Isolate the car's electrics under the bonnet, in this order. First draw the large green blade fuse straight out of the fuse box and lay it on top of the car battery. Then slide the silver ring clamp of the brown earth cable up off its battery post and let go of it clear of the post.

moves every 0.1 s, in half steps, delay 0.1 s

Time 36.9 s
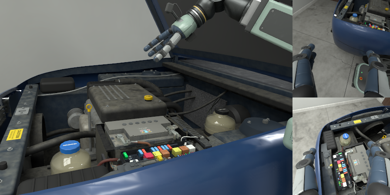C517 R507517417426567491485497599126t500425646i512574647m488574647e570485408 L516527250451562561576496565126t500575645i512426647m488426647e567494225

R500498500
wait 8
R499500498t500501500i500499500m500499500
R496508497504492498500t500512500i500488500m500488500
R494520496507484496500 L499498498
R489532497512476494500t500510499i500490499m500490499
R487542497516470492500t500507499i500490499m500490499
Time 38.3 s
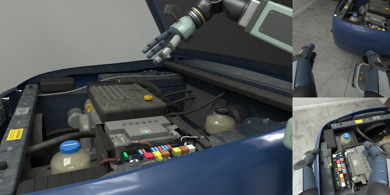C517 R506520417428569488478493597107t500437646i512561647m488561647e568486409 L516527250451562561576496565126t500575645i512426647m488426647e567494225

R485546497518466491500t500506500i500489500m500489500
R485548497517464489500t500506500i500488500m500488500
R485546497517464489500t500506500i500488498m500488498
R485548497517466489500t500507500i500488494m500488494
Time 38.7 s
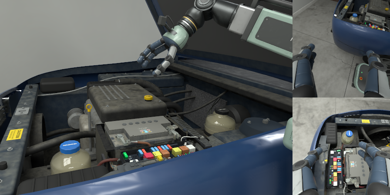C517 R504527416435574482460486591089t500444646i512550647m488550647e563489411 L516527250451562561576496565126t500575645i512426647m488426647e567494225

R485546497518466491500t500508500i500487488m500487488
R486548494518466491500t500509499i500487486m500487486
R486546494518464491500t500509496i500489490m500489490
R484548495518464491500t500509492i500490495m500490495
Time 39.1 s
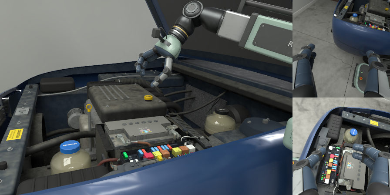C517 R501537415444580477439479576058t500455644i512531632m488531632e555494414 L516527250451562561576496565126t500575645i512426647m488426647e567494225

R485546497518464491500t500510489i500491499m500491499
R484548495517466489500t500512488i500488500m500488500
R484546495517466489500t500510492i500489500m500489500
R484546495518466491500t500508496i500495500m500495500
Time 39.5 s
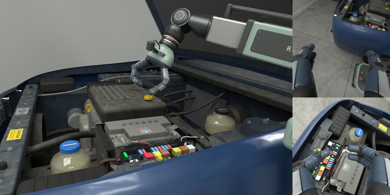C517 R499546415455585475423476559032t500469631i512518631m488518631e547498416 L516527250451562561576496565126t500575645i512426647m488426647e567494225

R485548497518464491500t500506499i500496500m500496500
R484548495518464491500t500505500 L502498499
R484548495519464488500t500508500
R484546495520466490500
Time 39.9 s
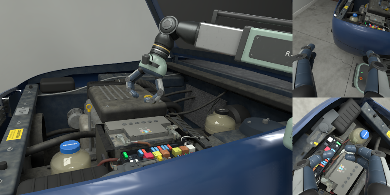C517 R496554414463590475412475541023t500475630i512515631m488515631e541501416 L516527250451562561576496565126t500575645i512426647m488426647e567494225

R486546494518466491500t500506500
R486546494518466491500t500503499
R486548494518464491500t500502498i500498499m500498499
R483548493518464491500t500503500i500500499m500500499
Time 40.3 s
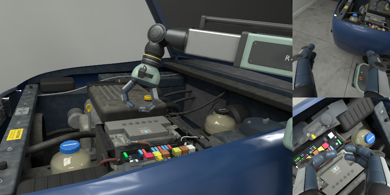C517 R494562413474594479404477519015t500482630i512514631m488514631e533506414 L516527250451562561576496565126t500575645i512426647m488426647e567494225

R484548495518466491500
R484548495517466489500i500501500m500501500
R486548494517466489500
R486548494518464491500
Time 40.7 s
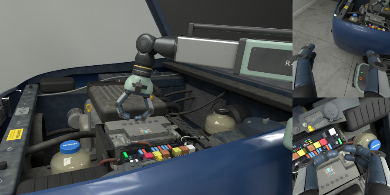C517 R491572412485598485402483493013t500484630i512514630m488514630e523513410 L516527250451562561576496565126t500575645i512426647m488426647e567494225

R485550492518464491500
R484554495518466491500
R486560494518468491500
R488562495516472492500
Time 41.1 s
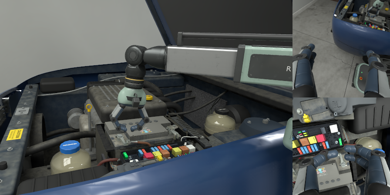C517 R489582412492599494405491471013t500484630i512514630m488514630e516520406 L516527250451562561576496565126t500575645i512426647m488426647e567494225

R493558495511480495500
R496546497505488497500
R499528498
hold
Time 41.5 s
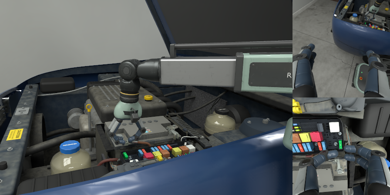C517 R488591411495600498408495461013t500484630i512514630m488514630e514528403 L516527250451562561576496565126t500575645i512426647m488426647e567494225

hold
hold
R500498500
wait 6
R502496499
hold
hold
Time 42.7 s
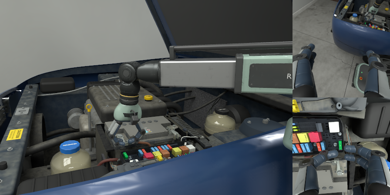C517 R488592411495600498408495462013t500484630i512514630m488514630e514528403 L516527250451562561576496565126t500575645i512426647m488426647e567494225

hold
R498514501
R497532504502500499500
R499544503
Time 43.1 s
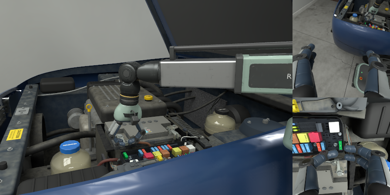C517 R488593411495600498408495462013t500484630i512514630m488514630e514528403 L516527250451562561576496565126t500575645i512426647m488426647e567494225

R499542503
R500536500
R500526500
R500518500
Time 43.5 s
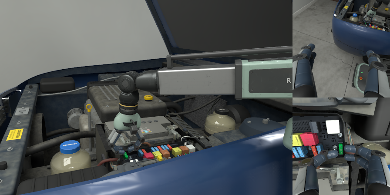C517 R487600412496600498408495461013t500484630i512514630m488514630e513535404 L516527250451562561576496565126t500575645i512426647m488426647e567494225

R502512499
hold
hold
hold
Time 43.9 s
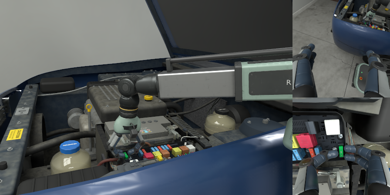C517 R487603412496600498408495461013t500484630i512514630m488514630e513537404 L516527250451562561576496565126t500575645i512426647m488426647e567494225

Rt500505499i500495500m500495500
hold
Rt500505499
Rt500504500i500495500m500495500
Ri500495500m500495500
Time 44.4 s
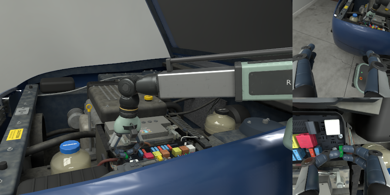C517 R487602412496600498408495461004t500489629i512510630m488510630e513537404 L516527250451562561576496565126t500575645i512426647m488426647e567494225

Rt500502498i500498499m500498499
Ri500498498m500498498
Rt500503497
Rt500505497i500495498m500495498
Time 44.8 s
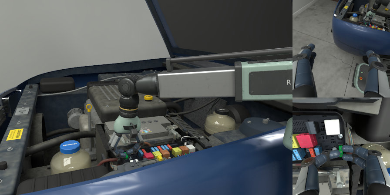C517 R487602412495600498408495461003t500489629i512509631m488509631e513537404 L516527250451562561576496565126t500575645i512426647m488426647e567494225

hold
Rt500506497
hold
Rt500508496i500494497m500494497
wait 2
Rt500509495i500493496m500492496
R500498500
Rt500510494i500492495m500492495
hold
Rt500511493i500491495m500491495
R500496500
Rt500511492i500490494m500490494
hold
Rt500512491i500489493m500489493
R500494500
hold
Rt500514490i500488492m500488492
R500492500
hold
R500490500t500515489i500487492m500487492
hold
Rt500516488i500486491m500486491
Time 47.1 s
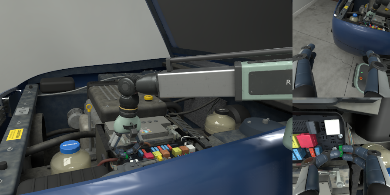C517 R487602412496600498408495462002t500489631i512509632m488509632e513536404 L516527250451562561576496565126t500575645i512426647m488426647e567494225

Rt500517487i500485490m500485490
hold
Rt500519486i500484490m500484490
hold
Rt500519484i500483488m500483488
hold
Rt500520483
hold
R501494497t500521482i500482487m500482486
R502494495503500501500
R503494492504500503500
R504494491505500502500t500522481i500481486m500481486
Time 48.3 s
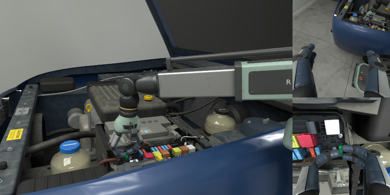C517 R487602412495600499408495462002t500490631i512509632m488509632e513536403 L516527250451562561576496565126t500575645i512426647m488426647e567494225

R504496491504500503500
R504496491503500501500t500523480i500480485m500480485
R504496494500500500500
R500494500495500498500
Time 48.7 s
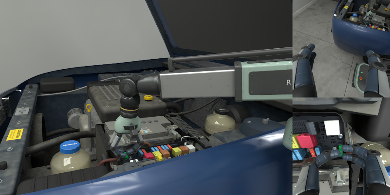C517 R487602411494600502408495462002t500490631i512509632m488509632e514536402 L516527250451562561576496565126t500575645i512426647m488426647e567494225

R498494505491500496500t500524478i500479484m500479483
R497494511489500497500
R495494512492500497500
R497496511
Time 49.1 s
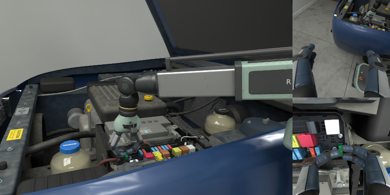C517 R487602412497600496408495462002t500490631i512509632m488509632e512536405 L516527249451562561576496565126t500575645i512426647m488426647e567494225

R498496505503500501500
R503496496509500504500
R504496491512500505500
R505496488512500505500
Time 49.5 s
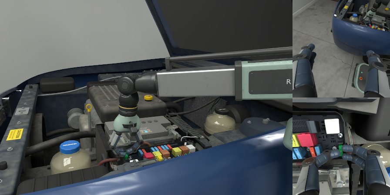C517 R487602412496600498408495462002t500490631i512509632m488509632e513536405 L516527250451562561576496565126t500575645i512426647m488426647e567494225

R503496492504500503500
R500496500495500498500
R498496505488500495500
R496496509488500495500
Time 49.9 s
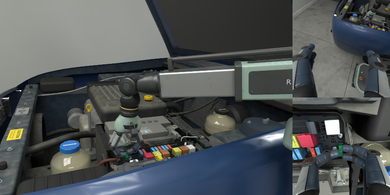C517 R487601412495600499408495462002t500490631i512509632m488509632e514536403 L516527250451562561576496565126t500575645i512426647m488426647e567494225

R497496508492500497500 L500498500
hold
R498496505
L500498500
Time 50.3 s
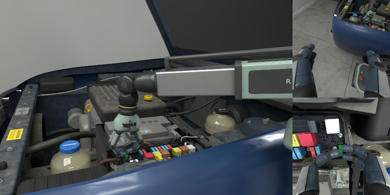C517 R487601412497600495408495462002t500490631i512509632m488509632e512536406 L516527250451562561576496565126t500575645i512426647m488426647e567494225

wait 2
R501494497506500504500
R503494492513500504500
R505494488514500506500
hold
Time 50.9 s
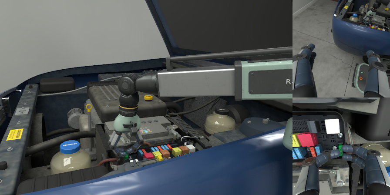C517 R487601412495600499408495462002t500490631i512509632m488509632e513536404 L516527250451562561576496565126t500575645i512426647m488426647e567494225

R501494497498500501500
R498492505488500495500
R497492508486500494500
R497492508489500497500 L500500500
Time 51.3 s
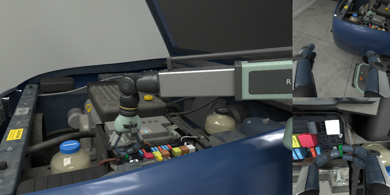C517 R487601412496600498408495462002t500490631i512509632m488509632e514536403 L516527250451562561576496565126t500575645i512426647m488426647e567494225

R500492500501500502500t500525476m500478483
R504492494512500505500 L500498500
R505492488514500506500 L502498499
R503492489512500505500
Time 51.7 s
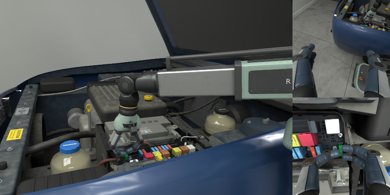C517 R487601412495600499408495462002t500490631i512509632m488509632e513536404 L516527250451562561576496565126t500575645i512426647m488426647e567494225

R501492497500500500500
R498492505488500495500
R497492511484500495500
R497492508489500497500
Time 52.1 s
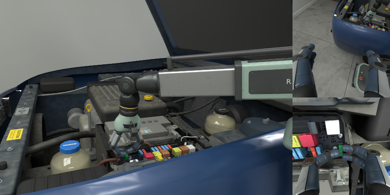C517 R487601412496600498408496462002t500490632i512509632m488509632e514535403 L516527250451562561576496565126t500575645i512426647m488426647e567494225

R500494500501500502500
R503492492512500505500
R505492488517500507500
hold
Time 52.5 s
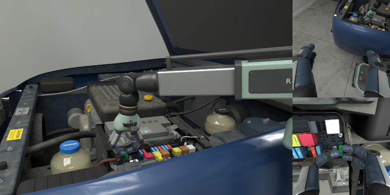C517 R487600412495600500408495462002t500490632i512509632m488509632e514535402 L516527250451562561576496565126t500575645i512426647m488426647e567494225

R502494499500500500500
R497492508486500494500
R497492511481500494500
R496494509484500495500
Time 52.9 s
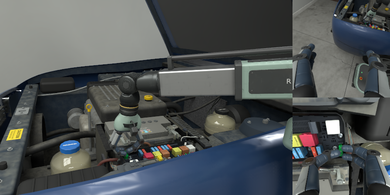C517 R487600412496600498408495462002t500490632i512509632m488509632e514535403 L516527250451562561576496565126t500575645i512426647m488426647e567494225

R498494505
hold
hold
R501494497511500503500
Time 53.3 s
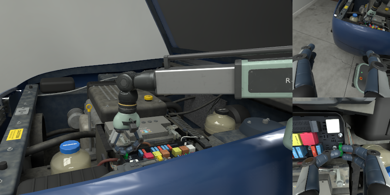C517 R487600412498600493408495462002t500490632i512509632m488509632e512535407 L516527250451562561576496565126t500575645i512426647m488426647e567494225

R504494491520500508500
R505494488521500510500
R504494491514500506500
R500494500497500499500
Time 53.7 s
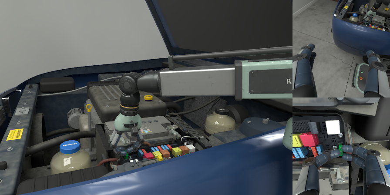C517 R488600411494600502408495462002t500490632i512509632m488509632e514535402 L516527250451562561576496565126t500575645i512426647m488426647e567494225

R496492506484500495500
R497492511480500492500
R497494508486500494500
R500492500501500502500
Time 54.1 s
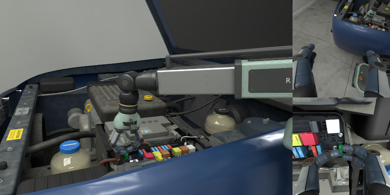C517 R487600412497600495408495462002t500490632i512509632m488509632e513535405 L516527250451562561576496565126t500575645i512426647m488426647e567494225

R504492491515500508500
R505492488521500510500
R503494489516500505500
R499496498502500499500
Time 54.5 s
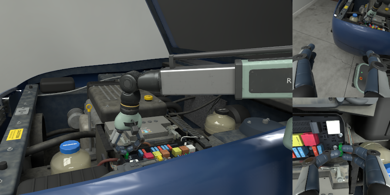C517 R488599411494600502408495462002t500490632i512509632m488509632e514534402 L516527250451562561576496565126t500575645i512426647m488426647e567494225

R498498505488500495500
R497498508483500493500
R497496508486500494500
R497496504492500497500
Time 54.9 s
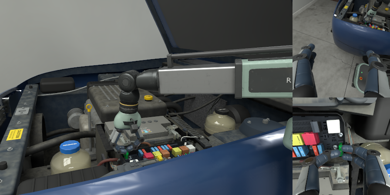C517 R487599412496600497408495462002t500490632i512509632m488509632e513534404 L516527250451562561576496565126t500575645i512426647m488426647e567494225

hold
hold
R501498497504500503500t500524477i500480485m500480485
R502496495509500504500t500521481i500483488m500482488
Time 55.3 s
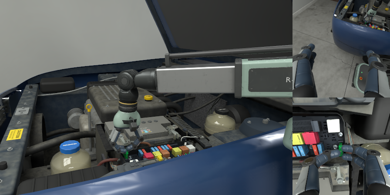C517 R487599412497600495408495462002t500490632i512509632m488509632e512534406 L516527250451562561576496565126t500575645i512426647m488426647e567494225

Rt500518484i500485490m500485490
R501494497t500515487i500488492m500488492
R499492498t500512489i500491494m500491494
R499488498t500511491i500492495m500492495
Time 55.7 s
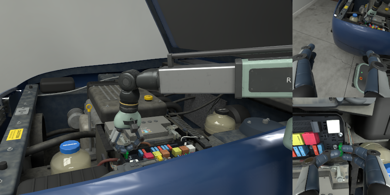C517 R487598412495600499408495462002t500489632i512508632m488508632e513533404 L516527250451562561576496565126t500575645i512426647m488426647e567494225

R501480497t500510492i500493496m500493496
R502472499
R502462499t500509493i500494497m500494497
R502456499
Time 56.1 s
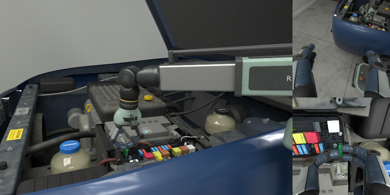C517 R487595412495600499408495462002t500489631i512508632m488508631e514531404 L516527250451562561576496565126t500575645i512426647m488426647e567494225

R500450500i500495497
R500450500
R500458500
R500470500t500508494m500494497
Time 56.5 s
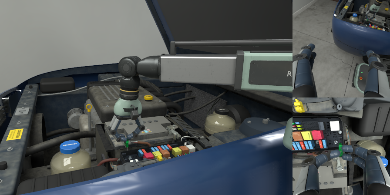C517 R487586412495600499408495462003t500489631i512509632m488509632e514523404 L516527250451562561576496565126t500575645i512426647m488426647e567494225

R502484499
hold
hold
hold
R509496518497500508500
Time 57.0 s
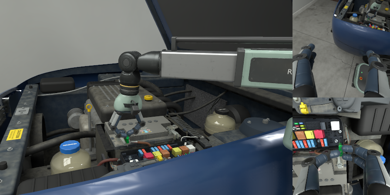C517 R488584412495600499408495462003t500489631i512509632m488509632e514522404 L516527250451562561576496565126t500575645i512426647m488426647e567494225

R520494539493500517500
R534492566489500526500
R540492583487500531500
R545492592487500536500
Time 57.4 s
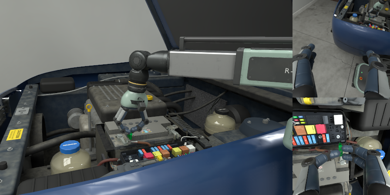C517 R492583421482598493409481462003t500489631i512509632m488509632e525522414 L516527250451562561576496565126t500575645i512426647m488426647e567494225

R546494594486500539500
R546496594486500539500
R546500594485500537500
R546506594487500536500
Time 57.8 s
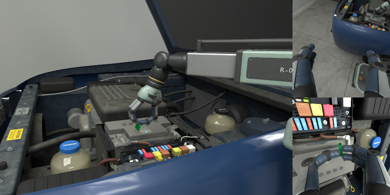C517 R498583435463592485415460465003t500489631i512509632m488509632e538524427 L516527250451562561576496565126t500575645i512426647m488426647e567494225

R543512593488500533500
R536522580490500528500
R527526562491500522500
R516528537
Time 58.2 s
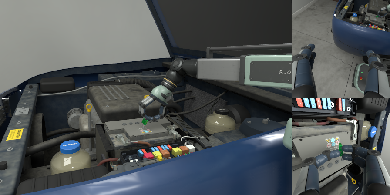C517 R504585451447582478425442468003t500489631i512509632m488509632e552530444 L516527250451562561576496565126t500575645i512426647m488426647e567494225

R508522516
hold
R501504497
hold
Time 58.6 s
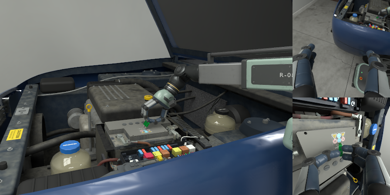C517 R506589454443579477427439469003t500489631i512509632m488509632e556536449 L516527250451562561576496565126t500575645i512426647m488426647e567494225

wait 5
R499498498
hold
hold
Rt500504497i500497498m500497498
Rt500500501i500499500m500499500
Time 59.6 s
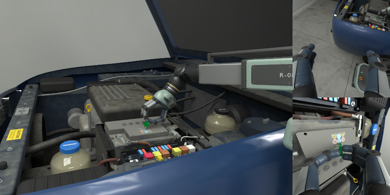C517 R506589454444579477427439469003t500489631i512509632m488509632e556536448 L516527250451562561576496565126t500575645i512426647m488426647e567494225

Rt500498500i500502500m500502500
Rt500495500i500505500m500505500
Rt500493499i500508500m500508500
Rt500495499i500506499m500506499
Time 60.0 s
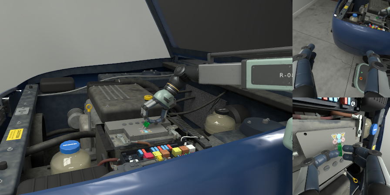C517 R506589454444579477427439469008t500486631i512511632m488511632e556536448 L516527250451562561576496565126t500575645i512426647m488426647e567494225

Rt500498499
hold
hold
hold
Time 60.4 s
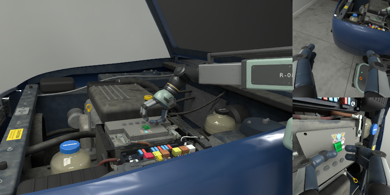C517 R506589454444579477427439469016t500483630i512516631m488516631e556536448 L516527250451562561576496565126t500575645i512426647m488426647e567494225

R500496500t500495500i500505500m500505500
R499492498
R492484493504502494500t500490501i500510500m500510500
R480476479511504483500t500492501i500509500m500509500
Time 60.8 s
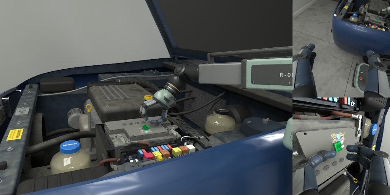C517 R505588454444580477426440469027t500477630i512521631m488521631e555535448 L516527250451562561576496565126t500575645i512426647m488426647e567494225

R468470467519504475500t500494500i500506500
R461468459522504468500
R468472467520504474500t500499499
R481482480514504484500
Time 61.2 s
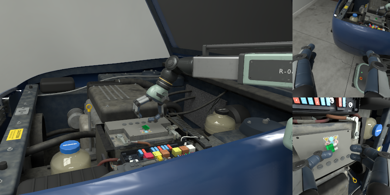C517 R501584449456589487418454466039t500471630i512527631m488528631e547528441 L516527250451562561576496565126t500575645i512426647m488426647e567494225

hold
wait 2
Ri500501500
Rt500495506i500506505m500505505
Rt500483514i500520514m500519514
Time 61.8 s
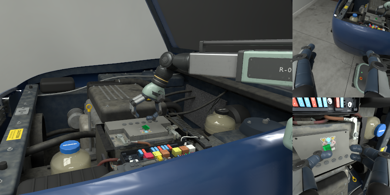C517 R499583447460591492416460465040t500471629i512527631m488528631e542525436 L516527250451562561576496565126t500575645i512426647m488426647e567494225

Rt500469517i500535516m500535516
Rt500463510i500538509m500538509
Rt500473503
Rt500484498i500512499m500512499
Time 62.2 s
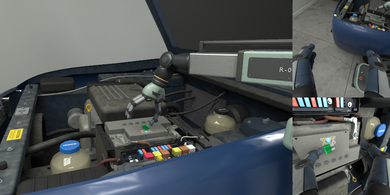C517 R499583447460591492416460465104t500441647i512562648m488562648e542525436 L516527250451562561576496565126t500575645i512426647m488426647e567494225

hold
Rt500497499
R499498498t500504500i500494500m500494500
R496498493501500497500t500513500i500488500m500488500
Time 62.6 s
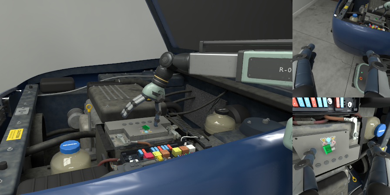C517 R499583447460591492416460465126t500425645i512574647m488574647e542525436 L516527250451562561576496565126t500575645i512426647m488426647e567494225

R492498488503500496500i500488500m500488500
R487496484505500493500t500510500i500489500m500489500
R485494479509500491500t500507500i500489500m500489500
R483494475509502491500t500505500i500489500m500489500
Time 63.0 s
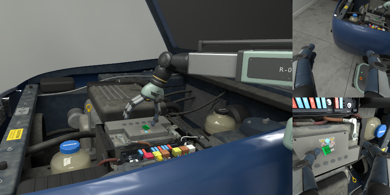C517 R498583446462592493415462464105t500438646i512560647m488560647e541524434 L516527250451562561576496565126t500575645i512426647m488426647e567494225

R483496475509502491500t500505500i500489500m500489500
R481496476509502491500t500506500i500489500m500489500
R482496478508500489500t500508500i500489500m500489500
R481496476510500488500t500509500i500488500m500489500
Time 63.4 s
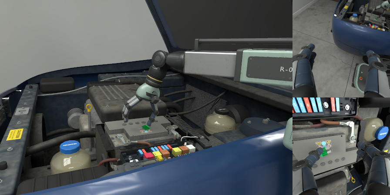C517 R495582442467594498412469463084t500445646i512547647m488547647e536523428 L516527250451562561576496565126t500575645i512426647m488426647e567494225

R481496476510502488500t500509500i500488500m500488500
R481496476509502491500t500509500i500488500m500488500
R483496475509502491500t500508500i500488500m500488500
R484498477509500491500t500510500i500487500m500487500
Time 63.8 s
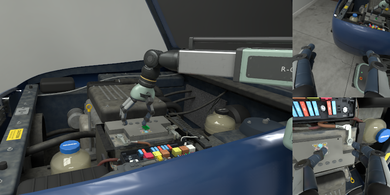C517 R492582438473596504410477462060t500456646i512533647m488533647e529522422 L516527250451562561576496565126t500575645i512426647m488426647e567494225

R483498475509500491500t500512500i500488500m500487500
R482500478509500491500t500512500i500494500m500494500
R481500476508502489500t500513500i500495500m500495500
R481500476508502489500t500513500
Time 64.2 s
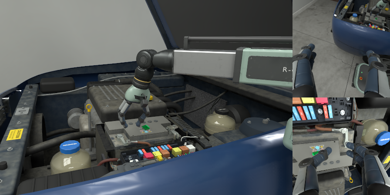C517 R489582434479597509409484461034t500469646i512520647m488520647e524521416 L516527250451562561576496565126t500575645i512426647m488426647e567494225

R483502475509502491500t500510497i500491497m500490497
R484504477511500490500t500505499i500499499m500499499
R484508477509500491500i500501500m500501500
R486514480507500492500t500500501
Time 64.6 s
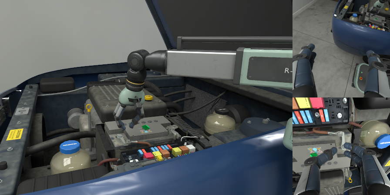C517 R486583430485598515408491462015t500482644i512514645m488514645e518522410 L516527250451562561576496565126t500575645i512426647m488426647e567494225

R488518486505500493500
R494518492
R498516496
hold
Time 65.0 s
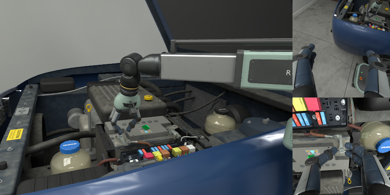C517 R484586428489598519408497461018t500482645i512517646m488517646e514525407 L516527250451562561576496565126t500575645i512426647m488426647e567494225

hold
hold
hold
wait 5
R500514500498502501500
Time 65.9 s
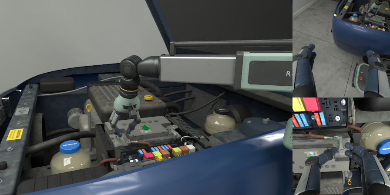C517 R484587428489598518408497461018t500482645i512517646m488517646e514525407 L516527250451562561576496565126t500575645i512426647m488426647e567494225

R500530500
R500538500
R502538499
R501530497
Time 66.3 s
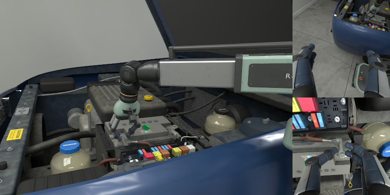C517 R484592428489598518407497462018t500482645i512517646m488517646e514529407 L516527250451562561576496565126t500575645i512426647m488426647e567494225

R501522497
R499516498
R500510500
R500504500
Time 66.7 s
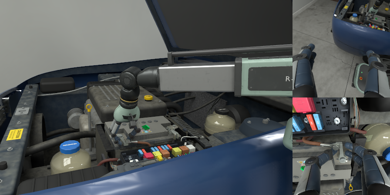C517 R484597428489598518407497462018t500482645i512517646m488517646e514533407 L516527250451562561576496565126t500575645i512426647m488426647e567494225

hold
Rt500505500i500496500m500495500
hold
Rt500505500i500495500m500495500
Rt500499500i500495500m500495500
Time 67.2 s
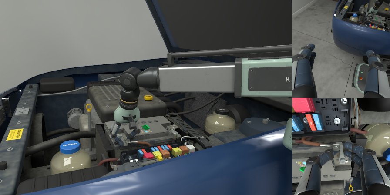C517 R484597428489598518407497462013t500484646i512514646m488514647e514533407 L516527250451562561576496565126t500575645i512426647m488426647e567494225

R499500498i500495500m500499500
Ri500495500
Rt500502500i500499500m500498500
Rt500517493i500490495m500487495
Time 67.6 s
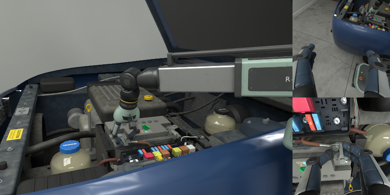C517 R484597428489598518408497462010t500483646i512510647m488512647e514533407 L516527250451562561576496565126t500575645i512426647m488426647e567494225

Rt500531483i500478488m500476488
Rt500538473i500470481m500468481
Rt500534475
Rt500534476
Ri500471483
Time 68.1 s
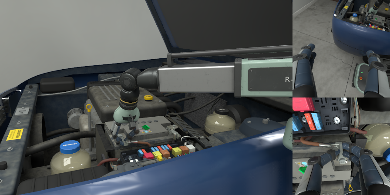C517 R484597428489598518408496461002t500490643i512508645m488509646e514533407 L516527250451562561576496565126t500575645i512426647m488426647e567494225

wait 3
R503492496
R503488496
R503484496
R503482496
R503478496
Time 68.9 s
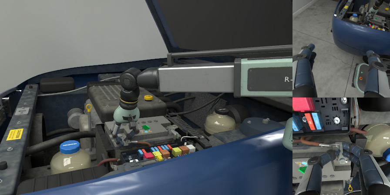C517 R484597428489598517408496461002t500490643i512508646m488509646e514533407 L516527250451562561576496565126t500575645i512426647m488426647e567494225

R503476496
R503474496
R503470496
R503468496
R503466496
R504480498t500532478i500472484m500473485
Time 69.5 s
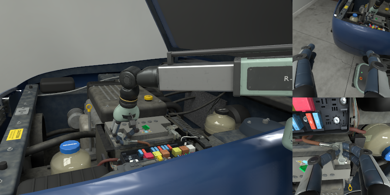C517 R484594428489598517408496462002t500489644i512508646m488509646e514531407 L516527250451562561576496565126t500575645i512426647m488426647e567494225

R500486500t500528482i500476487m500477488
R500482500t500530481i500475486m500476487
R502480499t500533477i500472483m500473485
R501480497t500535475i500471482m500472484
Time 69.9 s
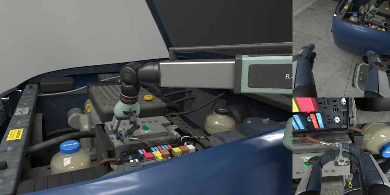C517 R484591428489598518408496462002t500489644i512508646m488508645e514528407 L516527250451562561576496565126t500575645i512426647m488426647e567494225

R499482498
R499482498m500473485
R500484500
R502486499
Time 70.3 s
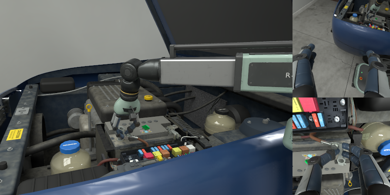C517 R484589428488598518408496462002t500488644i512508646m488507645e514527407 L516527250451562561576496565126t500575645i512426647m488426647e567494225

hold
hold
hold
R490496494501498497500t500536474i500472483m500475486
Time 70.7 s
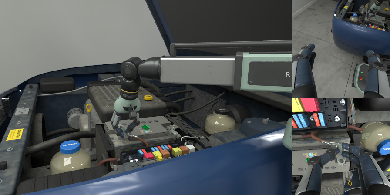C517 R484588428488598518408496462002t500488644i512508645m488507645e514526407 L516527250451562561576496565126t500575645i512426647m488426647e567494225

R477496489501494497500
R463498485501488497500
R455500483499486498500
R457510482499486498500
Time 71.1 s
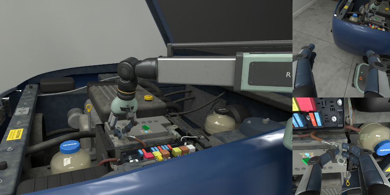C517 R481589426488598518409496459002t500488644i512508645m488507645e511526406 L516527250451562561576496565126t500575645i512426647m488426647e567494225

R461522484500488500500
R471530488502492499500
R482532491
R491526496
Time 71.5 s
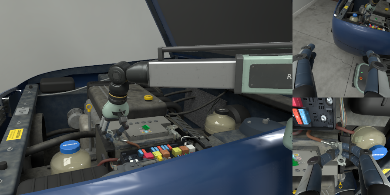C517 R474592424487598517412496452002t500488644i512508645m488507645e506530405 L516527250451562561576496565126t500575645i512426647m488426647e567494225

R496518497499498498500
hold
hold
hold
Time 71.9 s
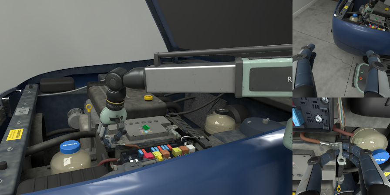C517 R473597423487598516413497451002t500489644i512508645m488508645e504533404 L516527250451562561576496565126t500575645i512426647m488426647e567494225

hold
R500500500501500502500t500520489i500485493m500486494
Rt500499500i500499500m500499500
Rt500498500i500502500m500502500
Rt500497500i500504500m500504500
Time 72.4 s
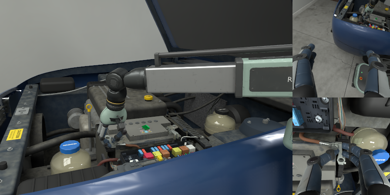C517 R473597423487598516413496451005t500486645i512508646m488508646e504533404 L516527250451562561576496565126t500575645i512426647m488426647e567494225

Rt500496499i500510500m500509500
Rt500495500i500512501m500508501
Rt500494501i500512502m500506501
Rt500495501i500510502m500503501
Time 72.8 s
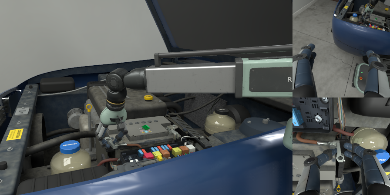C517 R473597423487598517413496451019t500480645i512516645m488516646e504534404 L516527250451562561576496565126t500575645i512426647m488426647e567494225

R499498498t500493501i500511502m500505501
R499496498m500504500
R500482500t500485500i500520500m500514500
R502458499t500472499i500521500m500524500
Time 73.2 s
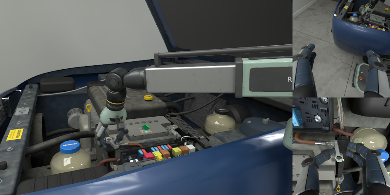C517 R473596423487598517413497451038t500471646i512529647m488522647e504533404 L516527250451562561576496565126t500575645i512426647m488426647e567494225

R508428498503500505500t500478499i500519499m500525500
R516404492508502512500t500489500i500511500
R527394486514502520500
R532398484517502525500i500501500
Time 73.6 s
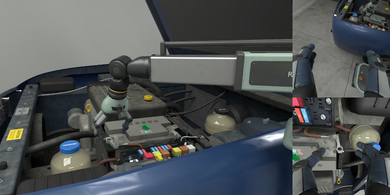C517 R475582422481596521413493452079t500451646i512547647m488546647e510522401 L516527250451562561576496565126t500575645i512426647m488426647e567494225

R533416485516502523500
R527438486513502520500
R518460491509502513500
R509480495
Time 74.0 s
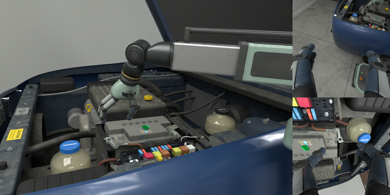C517 R479570420470591528413487452079t500451646i512547647m488547647e520515396 L516527250451562561576496565126t500575645i512426647m488426647e567494225

hold
hold
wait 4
R503498501
hold
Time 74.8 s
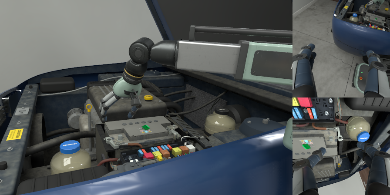C517 R480569420469590529414486452079t500451646i512547647m488547647e522514394 L516527250451562561576496565126t500575645i512426647m488426647e567494225

hold
R500498500
hold
hold
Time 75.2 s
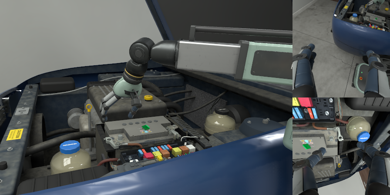C517 R480569420469590529414486452079t500451646i512547647m488547647e523514394 L516527250451562561576496565126t500575645i512426647m488426647e567494225

hold
hold
hold
hold
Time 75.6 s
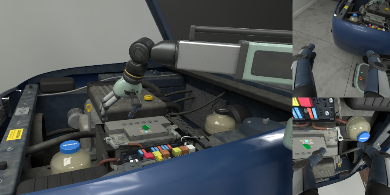C517 R480569420469590529414486452079t500451646i512547647m488547647e523514394 L516527250451562561576496565126t500575645i512426647m488426647e567494225

done
